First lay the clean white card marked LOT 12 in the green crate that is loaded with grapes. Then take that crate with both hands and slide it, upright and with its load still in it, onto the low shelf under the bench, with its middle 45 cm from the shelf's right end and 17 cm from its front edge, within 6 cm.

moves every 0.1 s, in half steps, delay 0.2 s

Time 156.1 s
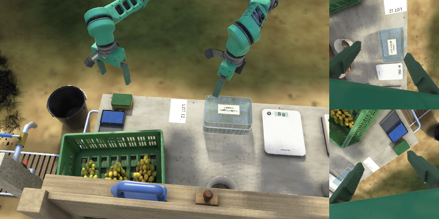C560 R447731420503599488414508550104e478697511 L545731409485599496546511588104e590704491

hold
B504497500
B515489500
B528480500
B537474500
B539473500
B534476500
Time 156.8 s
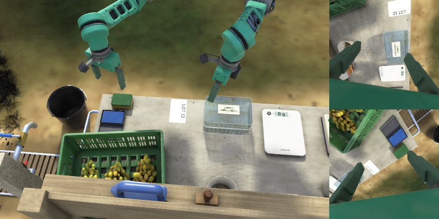C560 R439731410503599488414508551104e470697502 L537731399485599496546511588104e582704482

B523484499
hold
hold
hold
hold
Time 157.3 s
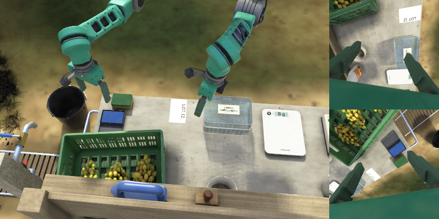C560 R431731401503599489414508551104e462697492 L529731390485599496547511588104e574704473

hold
hold
R513502507496490507460 L507490501496490502460
R527506512492480514460 L513480501490478505460
R542510520491474522460 L519472504488470508460
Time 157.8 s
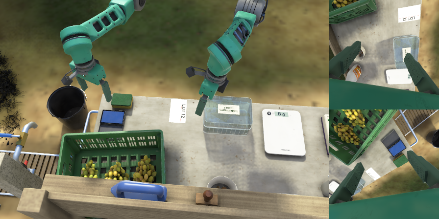C560 R432731402501599487413507549104e463698494 L529730390485599494544512589104e574704474

R545510519490472523500 L520470505488466508500
R547508519490468523500 L521464503488464508460
R547510519490468523460 L523466502489464509460
R547508519491468524460 L521468503489466512461
R547508519492468523460 L521468503489466512500
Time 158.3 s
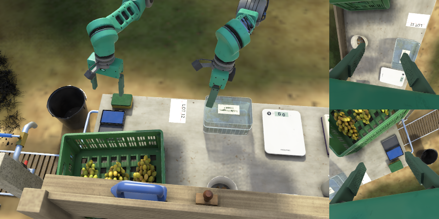C560 R443733407486596477403492524084e472706507 L534722391482596479515524596075e578709479

R549508521494468521460 L521466503489466512500
R547508519494468521460 L523464502491466513500
R550508519494466521460 L523466502491466513500
R550510519495466523460 L523466505491464513500
R550510519497466521460 L520466505492466514500
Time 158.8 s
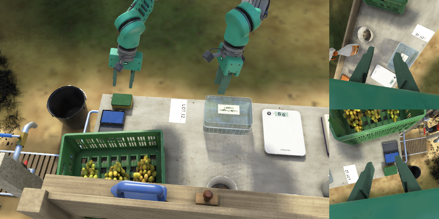C560 R456735412476591465404473497039e477711522 L540713392480591464483533593045e581712485

R549508518495466520500 L521464503491466516500
R550508519495466520500 L523464502492466517500
R552508521495466520500 L523466505492466517500
R552508518495466520500 L523466505492468517500
R549508518495464520500 L523466505492468517500
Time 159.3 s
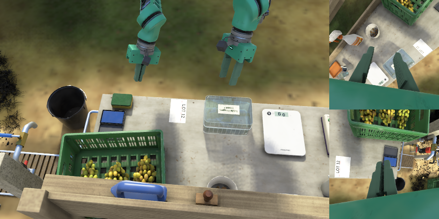C560 R470737417471583452418453468000e477712536 L546703393480584450448534578045e583715488

R550508519497464521500 L523464505492468520500
R550506519495466520500 L523464505492468520500
R552508518495466520500 L523464505492470520500
R552508518495464520500 L523466505494470521500
R552506518496464519500 L523466505492470523500
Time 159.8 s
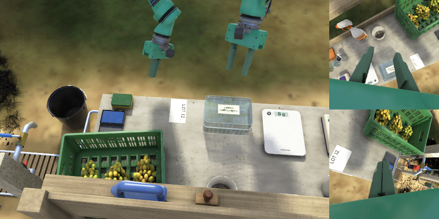C560 R483739422473576440442438448000e473712547 L552694394481577439423527558045e585716491

R552508518495466517500 L523464505492470523500
R553508519494464519500 L523464505492470523500
R553508519494464519500 L523464505492472523500
R553506519494466519500 L523466505492472523500
R552506518492468517500 L523468505492474523500
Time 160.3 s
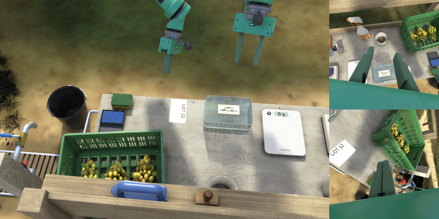C560 R496741426481569430469428438000e467710554 L558686396483570431408513536045e586717493

R543506515495472514500 L519472504494478521500
R530506512496478510500 L513480504495484514500
R517502505
R507500501499496501500 L501498501500498503500
hold
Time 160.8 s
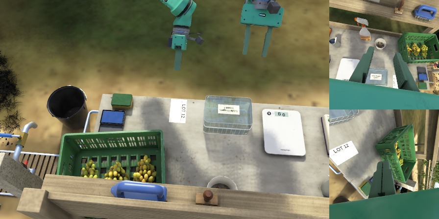C560 R505742430488564424490423436000e462709557 L562680397485564425402500520045e587718494

R500500500
hold
R500502500 L500502500
R500510500e500506500 L500508500e500510497
R500520500e500518500 L500518500e498522496
R499530501e500530500 L500530500e498532496
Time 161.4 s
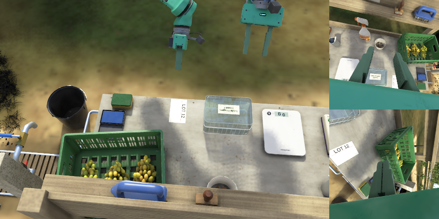C560 R505743430489564424490423437000e461709557 L562680397485564425402500520045e587718494

R500536500e500540500 L500536500e499538499
R500548500e500546500 L500546500e500546503
R500554500e500548500 L500554500e502550507
R500556500e500548500 L500558500e503552508
R500554500e500548500 L500554500e502552504
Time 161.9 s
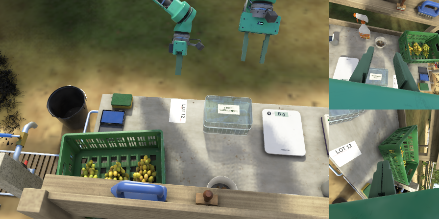C560 R505755430489564424490423437000e461719557 L562692397485564425402500520045e587728495

R500550500e500548500 L501550499e500550503
R500548500e500548500 L501548499e500548500
R500548500e500548500 L500548500e500548500
R500544500e500546500 L500544500e499546499
R499548499e500548500 L500546500e500548500
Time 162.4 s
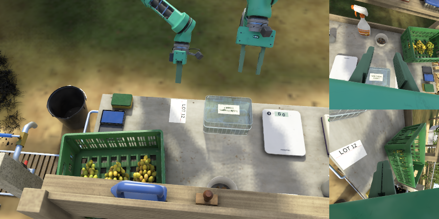C560 R505768430489564424490423437000e461732557 L562705396485564425402500520045e587741495

R500546500e500548500 L500546500e500548500
R500546500e500548500 L500548500e500548500
R500546500e500548500 L500548500e500548500
R500546500e500546500 L500546500e499548499
R500548500e500546500 L500546500e500548500
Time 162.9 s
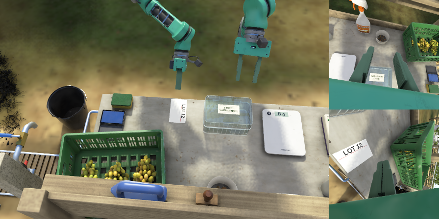C560 R505779430489564424490423437000e461744557 L562716396485564425402500520045e587753495

R500548500e499548501 L500548500e499548501
R499548501e500548500 L500548500e500548500
R500546500e500548500 L500548500e500548500
R500546500e500548500 L500546500e499548499
R500546500e500548500 L500546500e499548499
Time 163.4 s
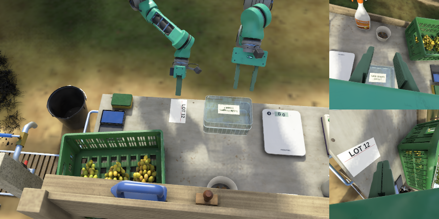C560 R505792430489564424490423437000e461756557 L562730396485564425402500520045e587766495

R500542500e500548500 L500542500e498546496
R500534500e500546500 L500536500e495542490
R500524500e500534500 L500524500e497530492
R500514500e500518500 L500514500e498516496
L500504500
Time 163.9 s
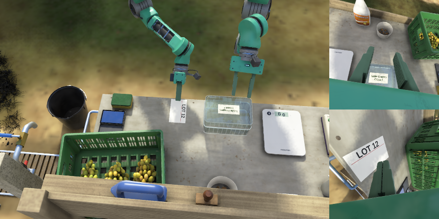C560 R505801430489564424490423437000e461768557 L562738396485564425402500520045e587776494

hold
hold
hold
R501524482
R500544467
R502548469
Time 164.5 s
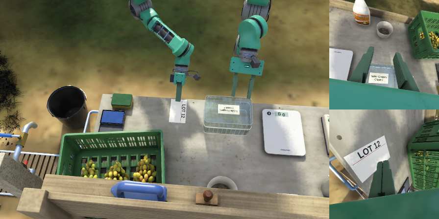C560 R505803429489564424491423437000e462769556 L562739397485564425402500520045e587777494

R502538480
R500534489
R500528497
R502518518
R505510542
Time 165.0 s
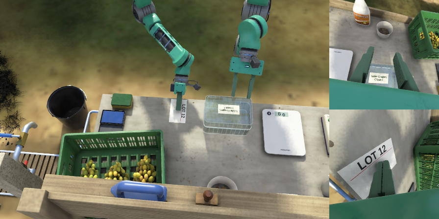C560 R505812423488564424490423437000e465771553 L562739396485564425402500520045e587777494

R504510561
R504508564500500500500
R502492542490500502500
R500476524478500504500
R502470524469500504500
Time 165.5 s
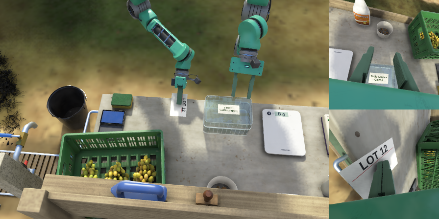C560 R506812434488561422491421440000e457768559 L562739396485564425402500520045e587777494

R506478541465500506500
R508484556463500507500e426492489 Le500498500
R508486562461500507540
R508490559459500506500
R507500558461500504500
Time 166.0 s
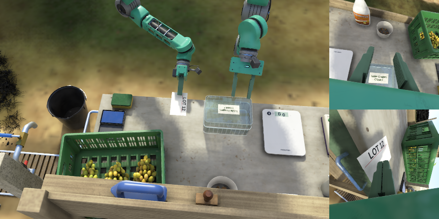C560 R508806445486535407495406466000e441765558 L562739397485564425402500520045e587777494

R505518545466500504500
R504530531475500504500
R502524515485500502500
hold
hold
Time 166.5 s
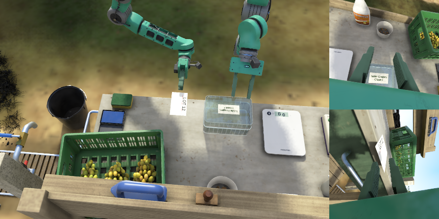C560 R509810455486509401499400491032e436767547 L562739396485564425402500520045e587777494

hold
hold
R498500476
R494500454500500500460
R494500445
R494502454
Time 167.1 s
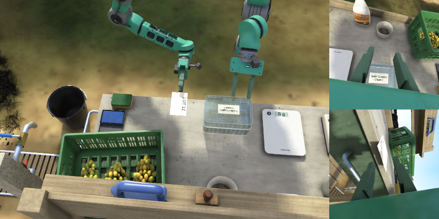C560 R508810451486508401499400492040e439768550 L562739397485564425402500520045e587777494

R495500470
hold
R500500497
hold
R501500496
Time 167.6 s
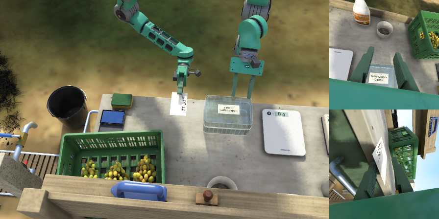C560 R507810444486508401499400492026e443769555 L562739396485564425402500520045e587777494

R500498494
R498488490
R498474485
R498454476
R496438469
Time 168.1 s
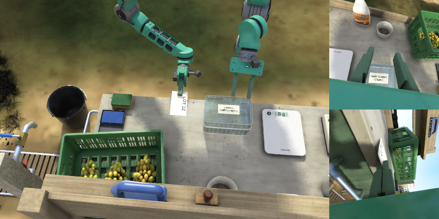C560 R507807442486509401499400492000e444769556 L562739396485564425402500520045e587777494

R496430466
R497434468
R499458480
hold
hold
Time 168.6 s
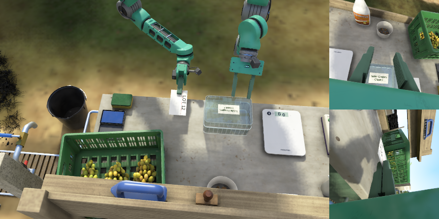C560 R506793435486509401499400491000e447768560 L562739396485564425402500520045e587777494

hold
hold
R488468483490498496500
R473434467481494494500
R459412454477492492500
R453406448474492493500
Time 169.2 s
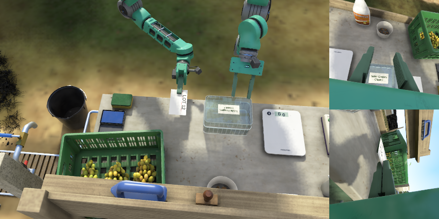C560 R505788432487504401497400496000e449767563 L562739396485564425402500520045e587777494

R448408441474492495500
R447414437477494498500
R441424432483494501500
R438432429486494503500
R432440423492494506500
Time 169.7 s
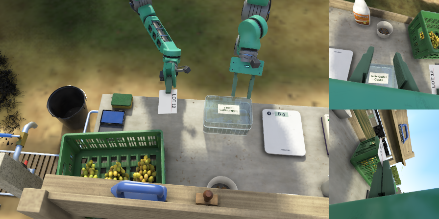C560 R490764416494483402493402517000e466770569 L562739397485564425402500520045e587777494

R430450419499494507500
R430464416503494508500
R427474417510494509500
R427484414516494509500
R426490415522494509500
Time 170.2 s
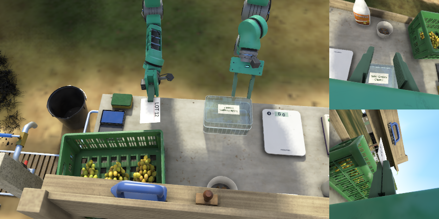C560 R474753397500481402498402519000e479774551 L562739397485564425402500520045e587777494

R423496413526496507500
R423498413530498506500
R423500413536500506500
R424502414538502506500e466456390
R424500417540506504500e462456388
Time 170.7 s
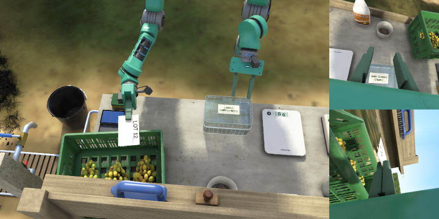C560 R453751373504505400505400495000e476765526 L562739397485564425402500520045e587777494

R430502422541508503500e462448391
R436506428543510501500 Le499502499
R443518431541510500500
R459550435537508499500
R475580439531504499500
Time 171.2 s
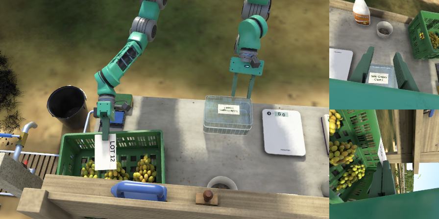C560 R434752354497539408505408461000e466752498 L562739397485564425402500520045e587777494

R489606441528500499500
R495610441527498498500
R496606442524498498500
R498602446521500498500
R502588456515500498500
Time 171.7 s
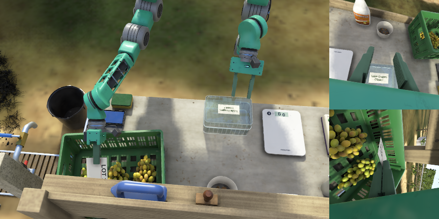C560 R427776339497561421502421439000e460742479 L562739396485564425402500520045e587777494

R506568464508498500500
R509550473504498501500e494490465 Le500498500
R506540479501498501534e498496473
R507524487500500500500
R503510494
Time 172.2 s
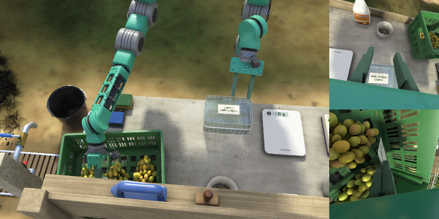C560 R427792331497567426502426433000e457736467 L562739397485564425402500520045e587777494

hold
hold
hold
hold
hold
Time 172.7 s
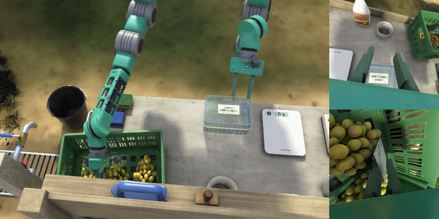C560 R427793330497567426502426433023e457736466 L562739396485564425402500520045e587777494

hold
hold
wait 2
R501484520
R500462538500500497500
R496444545498506490500
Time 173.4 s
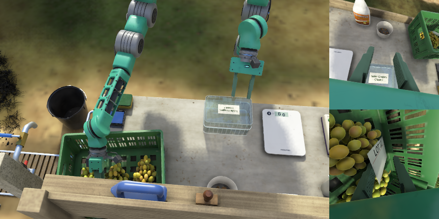C560 R427792331497567426502426433040e457737468 L562739396485564425402500520045e587777494

R493432537498514482500
R490422529498518473500
R488420525496520469505
R485424525496522466500
R484432520496522466500 L496502499
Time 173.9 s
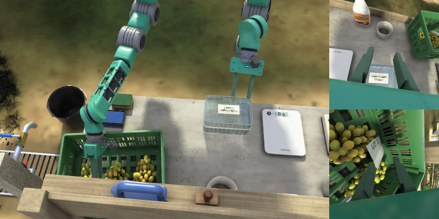C560 R426777340499566425485426435040e458739477 L562739396485564425402500520045e587777493

R479448514496522466500e489494509 L474508484497498500500e499498501
R472464510497522468500 L446514467496494499500e482496499
R465478506497522468500 L422518455494492500500e471494493
R463484501496522469500 L412520448493492502500e467492486
R463490501494522468500 L410524444492492500500e465492484
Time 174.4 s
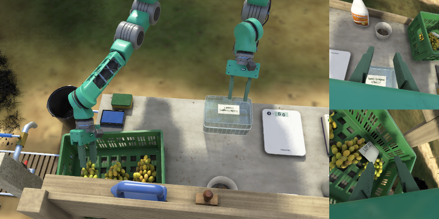C560 R420763344503562422448434445045e455736480 L553741391487563423401500516045e583776493

R465492503496522466500 L409524446492490500500e462488482
R462490503497522468500 L410522447492490500500e461484480
R462488503496522469500 L409520446493492502500e460480479
R463490501494524468500 L410522444493492502500e459478476
R462492503496524466500 L411524446492492500500e455476475
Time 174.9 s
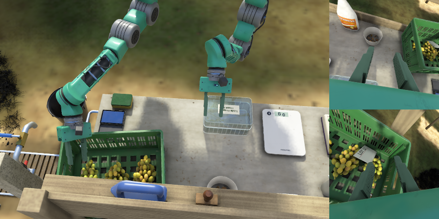C560 R410760345505558419422451460045e450734480 L529747377494558419400501508045e573772488

R463490501496522469500 L410524447492492500500e455472475
R462492503496522469500 L410522447493492502500e452466472
R465496500496522469500 L413522444493492502500e452460469
R462504500497522468500e481500496 L416528441493492502500e451454468
R463510499497522468500e483510495 L418532438494494500500e453446465
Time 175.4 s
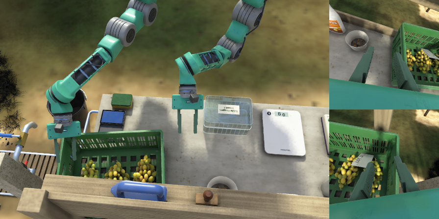C560 R400758345504554416405475480045e446732480 L506753363500553415400500501045e561764480

R465514497496520469500 L428534439496496499500e457442463
R472516498496518475500 L447534446497498500500e466446466
R477514498496514483500 L463528455e478456474
R491506498497506492500 L482516475e489476485
Le497494494
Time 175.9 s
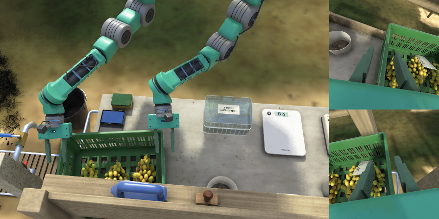C560 R392761345502550414400499497045e443732479 L490761349503550413400500497045e550750472

R500500500500500500500
hold
L501500499
hold
R501502499 L500502497
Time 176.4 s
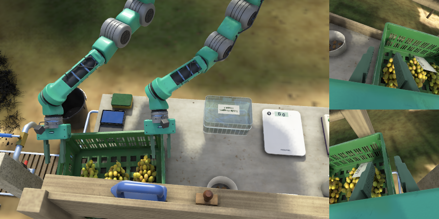C560 R392762345502550413400500497045e442732479 L489762348502550413400500497045e550749471

R501516490506500500500 L501516490506500500500
R502532480511500500500 L502534480510500501500
R502540472513500501500 L503542473513500501500
R502542472513500501460 L502542474513500501460
R501540479511498500460 L499538480511500500460
R499532480508500500460 L499536483510500501460
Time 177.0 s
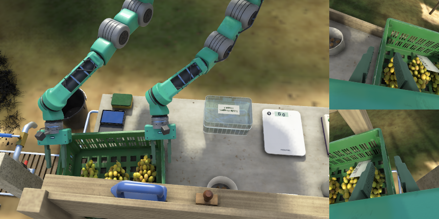C560 R392768340502556417400500497045e441727472 L489768344502556417400500497045e549744467

R500520489504500501500e495512485 L500518489506500500500e497480489
Re501522496 L501506496e498490496
R500504503501500501461 L501502501500500500461
R500498500500500500500
hold
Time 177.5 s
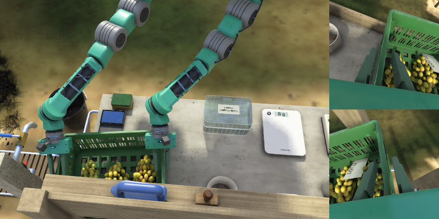C560 R392774337503560420400500497022e439726468 L490774341503560420400500497022e548739464

hold
hold
hold
hold
R502482504 L497482503
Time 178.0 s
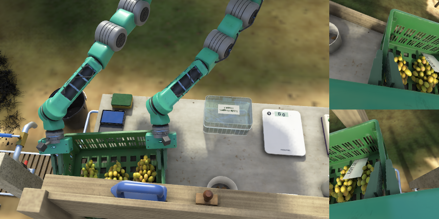C560 R392774337502560420400500497010e439726468 L490774341502560420400500497010e548739464

R502464507 L499462507
R502440513 L498438514
R499420518 L496420519
R500424544e513538542 L498428544
R506448573 L501452572
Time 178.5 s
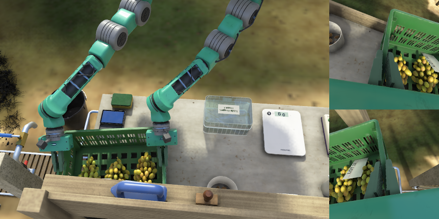C560 R393768340502562421400500497010e440726471 L490768344503561421400501497010e549741466

R511472594 L507472593
R511480600 L508478600e514570556
R511480597e516534545 L507480599e514566556
R508482597e528542575 L504484599e506538535
R510486602 L505486600
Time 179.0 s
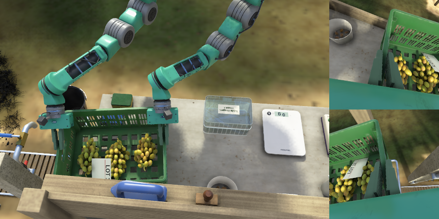C560 R395760361502561421400500497010e447741489 L492761365502561421400500497010e553758478

R513490604 L508488603
R513494601 L510492604
R510488599 L507488602
R507486596 L504488596
R508490589 L505490589
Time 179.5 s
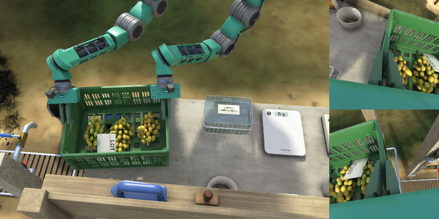C560 R397760390502561421400500497010e456750507 L495760394503561421400500497010e559768493

R508490570 L506490571
R506490549 L503490549
R502488524 L500488524
hold
L497490497e488506495
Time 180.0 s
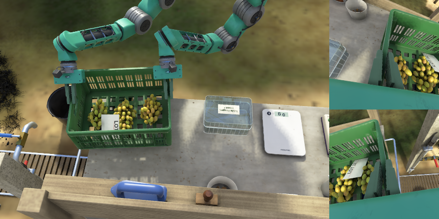C560 R399759407502561421400500497010e462753518 L497760410502561421400500497010e563773501

Le488506495
Le488504495
Le488504495
hold
hold
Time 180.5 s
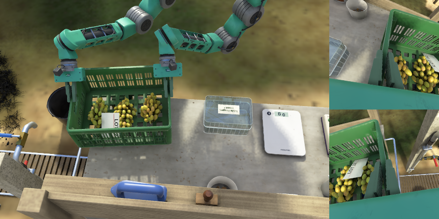C560 R399759407502561421400500497010e462753518 L497760410502561421400500497010e563773501

B497500500
B491500500
B481500500
B470500500
B460500500
B452500500
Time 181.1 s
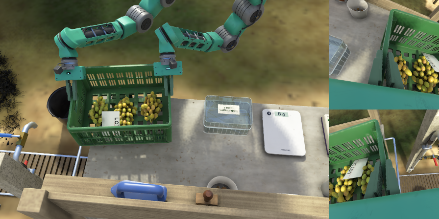C560 R399759411502560420400500497010e463753525 L497760415502560420400500497010e564773508

B445500500
B440500500
B435500500
B431500500
B430500500
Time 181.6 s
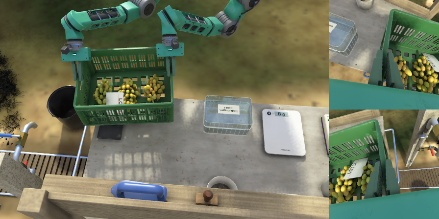C560 R402759439502561420400500497010e466753554 L500760443502561420400500497010e567773538

B429500500
B431500500
B435500500
B440500500
B446500500
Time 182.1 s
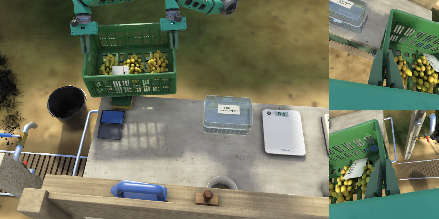C560 R406760477502561421400500497010e470753591 L504760480502561421400500497010e570773574

B454500500
B462500500
B472499500
B481499500
B491500500
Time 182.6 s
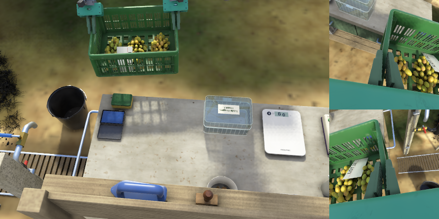C560 R408760502502561421400500497010e472753614 L506760505502561421400500497010e573773597

hold
hold
hold
hold
hold
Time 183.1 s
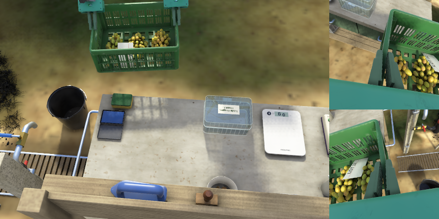C560 R409759505502561420400500497010e472753616 L506760508502561420400500497010e573773599

hold
hold
R500494497 L497492497
R500500497e499506499 L497500497e494506497
R500510497e497516497 L497508497e494516497
R501518499e497526497 L499516499e494524497
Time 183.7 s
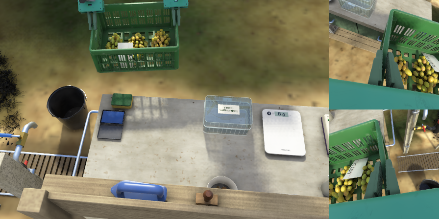C560 R409760505502561420400500497010e472754616 L506761508502561420400500497010e573774599

R501524499e497532497 L499522499e494530497
R500530497e499538499 L497530500e496536499
R500538497e499542499 L496536499e496540499
R500544497e500544500 L497544497e499544501
R500542497e500544500 L497542497e497544500
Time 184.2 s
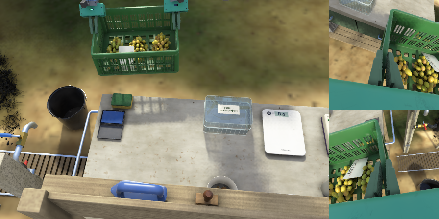C560 R409768505502561421400500497010e472763616 L506769508502561421400500497010e573783599

R501538499e499544499 L499538499e496542499
R500536497e499544499 L497534497e496540499
R500532497e499540499 L497532497e494540497
R500532497e497540497 L497530497e494540497
R500534497e499542499 L497532497e494542497
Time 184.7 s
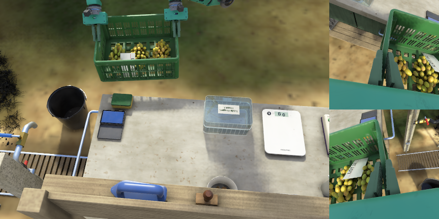C560 R409782505502561421400500497010e472774616 L506783508502561421400500497010e574794600

R500536497e499544499 L497534497e496542499
R500534497e499542499 L497532497e494540497
R500534497e499542499 L497534497e496540499
R500534497e499542499 L497532497e496540499
R500532497e499540499 L497532497e496540499
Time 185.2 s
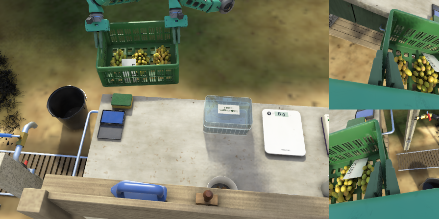C560 R409792505502561421400500497010e472786616 L506793508502561421400500497010e573806600

R501532499e499540499 L499530499e494540497
R500534497e499542499 L497534497e496542499
R500534497e497544497 L497532497e494540497
R500534497e497542497 L497532497e494540497
R500534497e499540499 L497532497e494540497
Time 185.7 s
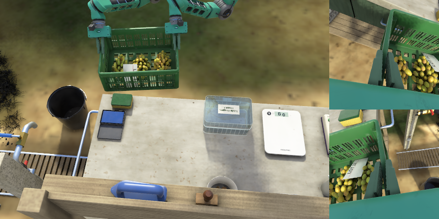C560 R409805505502561421400500497010e472797616 L506806508502561421400500497010e573817600

R500534497e499542499 L497534497e494542497
R500534497e499544499 L497534497e494542497
R500534497e497544497 L497534497e494542497
R500536497e499544499 L497534497e496542499
R500534497e499542499 L497532497e496540499
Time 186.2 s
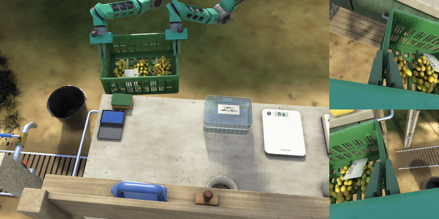C560 R409816505502561421400500497010e472809616 L506817508502561421400500497010e573829600

R500534497e499540499 L497532497e496538499
R500534497e499540499 L497532497e496538499
R500530497e499538499 L497528497e494538497
R500530497e497540497 L497530497e494540497
R500534497e497542497 L497532497e494540497
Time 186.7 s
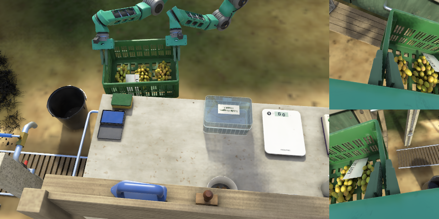C560 R409827505502561421400500497010e472819616 L506828508502561421400500497010e573839600

R500532497e499542499 L497532497e496540499
R500532497e499540499 L497532497e494538497
R500530497e497538497 L497530497e494538497
R500526497e497538497 L497524497e493536496
R500518497e496534496 L497514497e488532495
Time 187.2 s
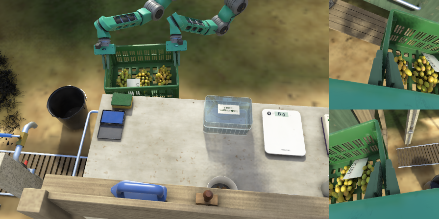C560 R409838505502561421400500497010e472830616 L506839508502561421400500497010e573850600

R500508497e496522496 L497508497e490522496
R498500496e497510497 Le494510497
hold
R500492497
L497492497
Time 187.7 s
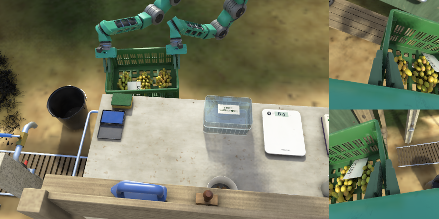C560 R409842505502561421400500497010e472836616 L506842508502561421400500497010e573856599

R500492497
hold
R501496496 L498494496
R507516498 L503512494
R514542499 L510536493
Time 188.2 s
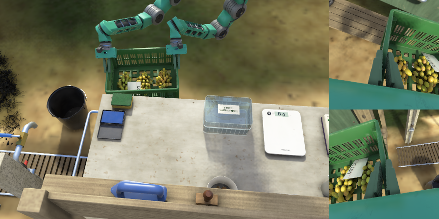C560 R409842505502561421400500497010e472836616 L506843508502561420400500497010e573856599

R524574500499500499500 L518566492499500499500
R533590503499500499500 L525584491499502499500
R535600503499500499500 L529596486
R537600501500500497500 L531596487500502500500
R538602500500502497500 L532596486500502500500
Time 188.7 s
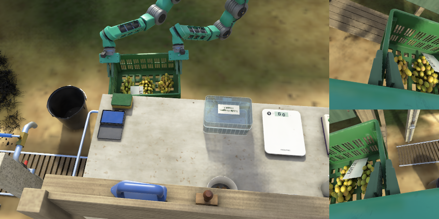C560 R414861506500560420400499500010e479842622 L512861506500560420400500500010e584861605

R540598501 L532594486500502500500
R544602502501502499500 L535594486500502500500
R545602504 L539592487501502499500
R548602504500502497500 L540592486500502497500
R548598501 L542592484499502499500
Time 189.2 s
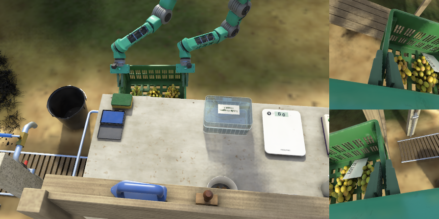C560 R423885506497560420400499503010e486847629 L520886504497560420400500503010e596865612

R551596501501502499500 L542590484500502500500
R552596499501502499500 L545590484501502499500
R555596499 L546588483500502500500
R557596501500502497500 L547588484500502500500
R557590501 L547582484500502500500
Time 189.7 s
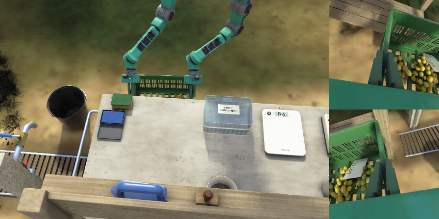C560 R436913507494560420400500507010e490851634 L534914501494560420400500507010e604866617

R554584501501500499500 L546576485501502499500
R544564500501500499500 L535558486
R531544499 L524540486500500500500
R515520495 L508514488
R506504497
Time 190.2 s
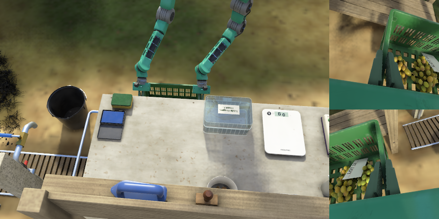C560 R447932507492560420400500510010e489854634 L545933499492560421400500510010e605866619

R500496497499498499500
hold
hold
B502501500
L494488492 B507504500
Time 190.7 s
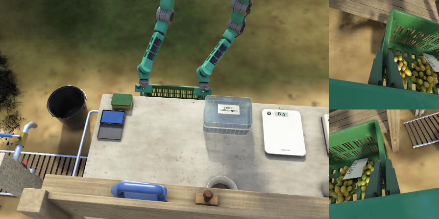C560 R448935507492560420400500510010e489854634 L546935499492561421400500510010e605866619

B515509500
B523514500
B530519500
L499484480 B536523501
B542527501
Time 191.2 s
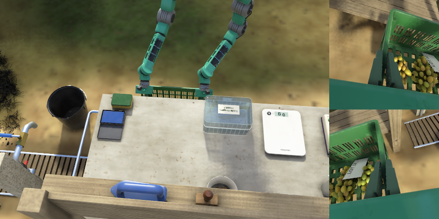C560 R451935501492560421400500510010e494854625 L549935492492561421400500510010e610866610

R503494494 B548530501
B553533500
B557535500
B559537500
B561538501
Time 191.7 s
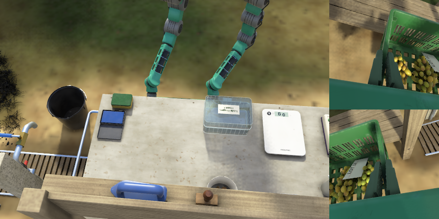C560 R466935471493560421400500510010e507854598 L564935463493561421400500509010e623866583

B561539501
B560538501
B559537500
B556535500
B553533501
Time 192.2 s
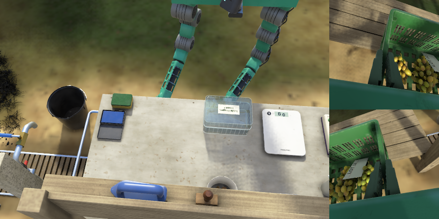C560 R483934440493560420400500509010e524854563 L580935431493561421400500509010e640866549

B549531501
B543528501
B538524500
B531519500
B524515500
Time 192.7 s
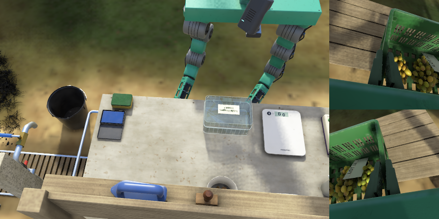C560 R497934411493560420400500509010e537854537 L594935403493560421400500509010e654866523

B516510500
B507506500
hold
hold
hold
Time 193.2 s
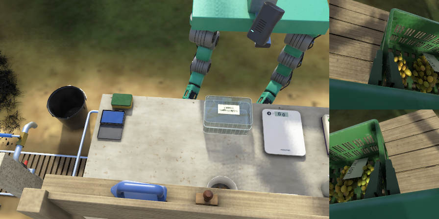C560 R502934401493560420400500509010e542854529 L599934393493560421400500509010e658866515

hold
hold
hold
hold
hold
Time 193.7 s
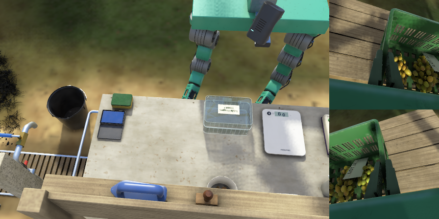C560 R502934402493560420400500509010e542854529 L599935394493561421400500509010e658866515

hold
hold
R495508485 L486502479497500500500
R491524478 L482516470
R488530472 L479524464
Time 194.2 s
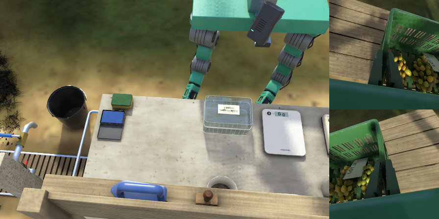C560 R502935402493560420400500509010e541855528 L599936394493561421400500509010e657866514

R486524471500500500500 L479518461
R492518471 L484510464
R497512470 L489502465
R500504459 L491496454
R498500446 L488492440
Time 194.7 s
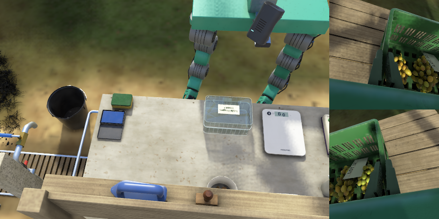C560 R499942395492560420400500510010e537857520 L596943387493560421400500510010e652866506

R494496432 L486488427
R493492428 L484484423
R494490429 L486484424
R496492436 L487486431
R499494448 L491488445
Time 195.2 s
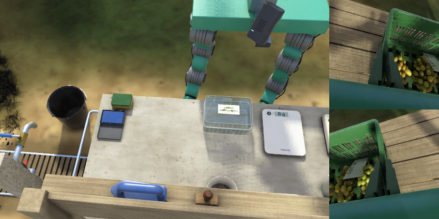C560 R498943382492560420400500510010e532856506 L595943373492560421400500510010e644863494

R500492462 L490486458
R501494479 L492486473
hold
L493486493
hold
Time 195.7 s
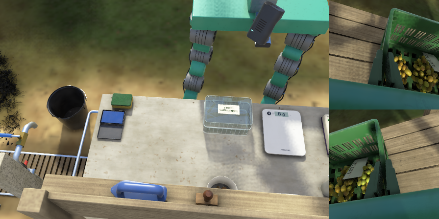C560 R497943373492560420400500510010e530854498 L594943364492560421400500510010e641859486

hold
R502494491499498499540 L492486488497500500540
R501492493
R501492493 L491486489
hold
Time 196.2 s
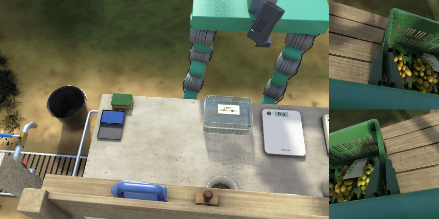C560 R497943373492560421400500510010e530854498 L594944364492561421400500510010e640859486

hold
R499498504 L499492501
R499480516 L504484517
R503462532 L506460532
R505444554 L508442553
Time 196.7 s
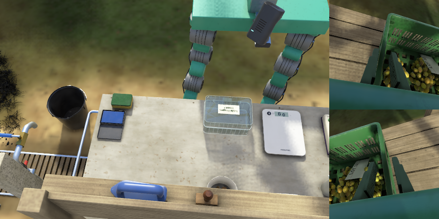C560 R497941372493560420400501509044e530854500 L593941363492560420400500510033e641860487

R507438572 L507436572
R509444587 L508444586
R510456596 L510458596
R508468600 L510470602
R508474603 L510474604
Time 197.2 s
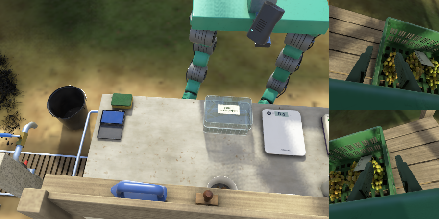C560 R499927392493560420400501509050e538851521 L595926382492560420400500510050e653866508

R510480604 L510478602
R510480599 L510480596
R507482578 L507484578
R505488554e531494540 L505488554
R502494524e519504523 L502492524
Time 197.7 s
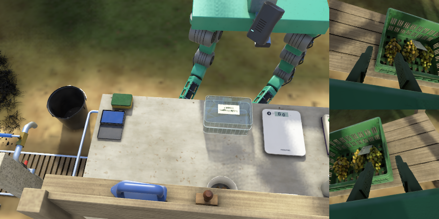C560 R501921417493560420400501509050e550846542 L597921407492560420400500510050e667865524

R499498504
hold
hold
hold
hold
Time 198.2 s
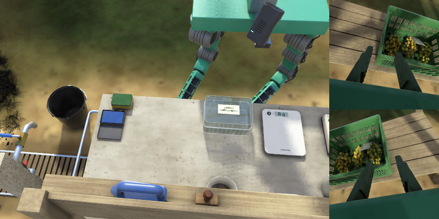C560 R501920420493560420400501509050e552847545 L598919410492560420400500510050e669865526

R501500501
R501500501 L500500500
L499500501
hold
hold
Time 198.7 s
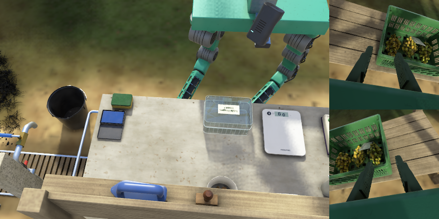C560 R501920420493560420400501509050e552847545 L598920411493560420400500510050e669865526

hold
hold
hold
hold
hold
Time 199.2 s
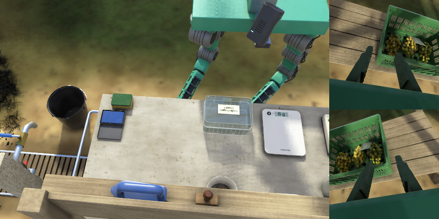C560 R501920420493560420400501509050e552847545 L598920411493560420400500510050e669865526

hold
hold
hold
hold
hold
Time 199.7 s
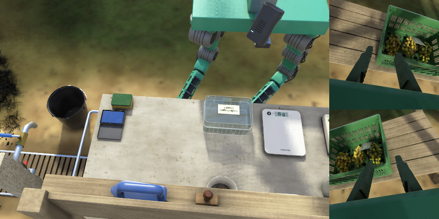C560 R501920420493560420400501509050e552847545 L598920411493560420400500510050e669865526

done
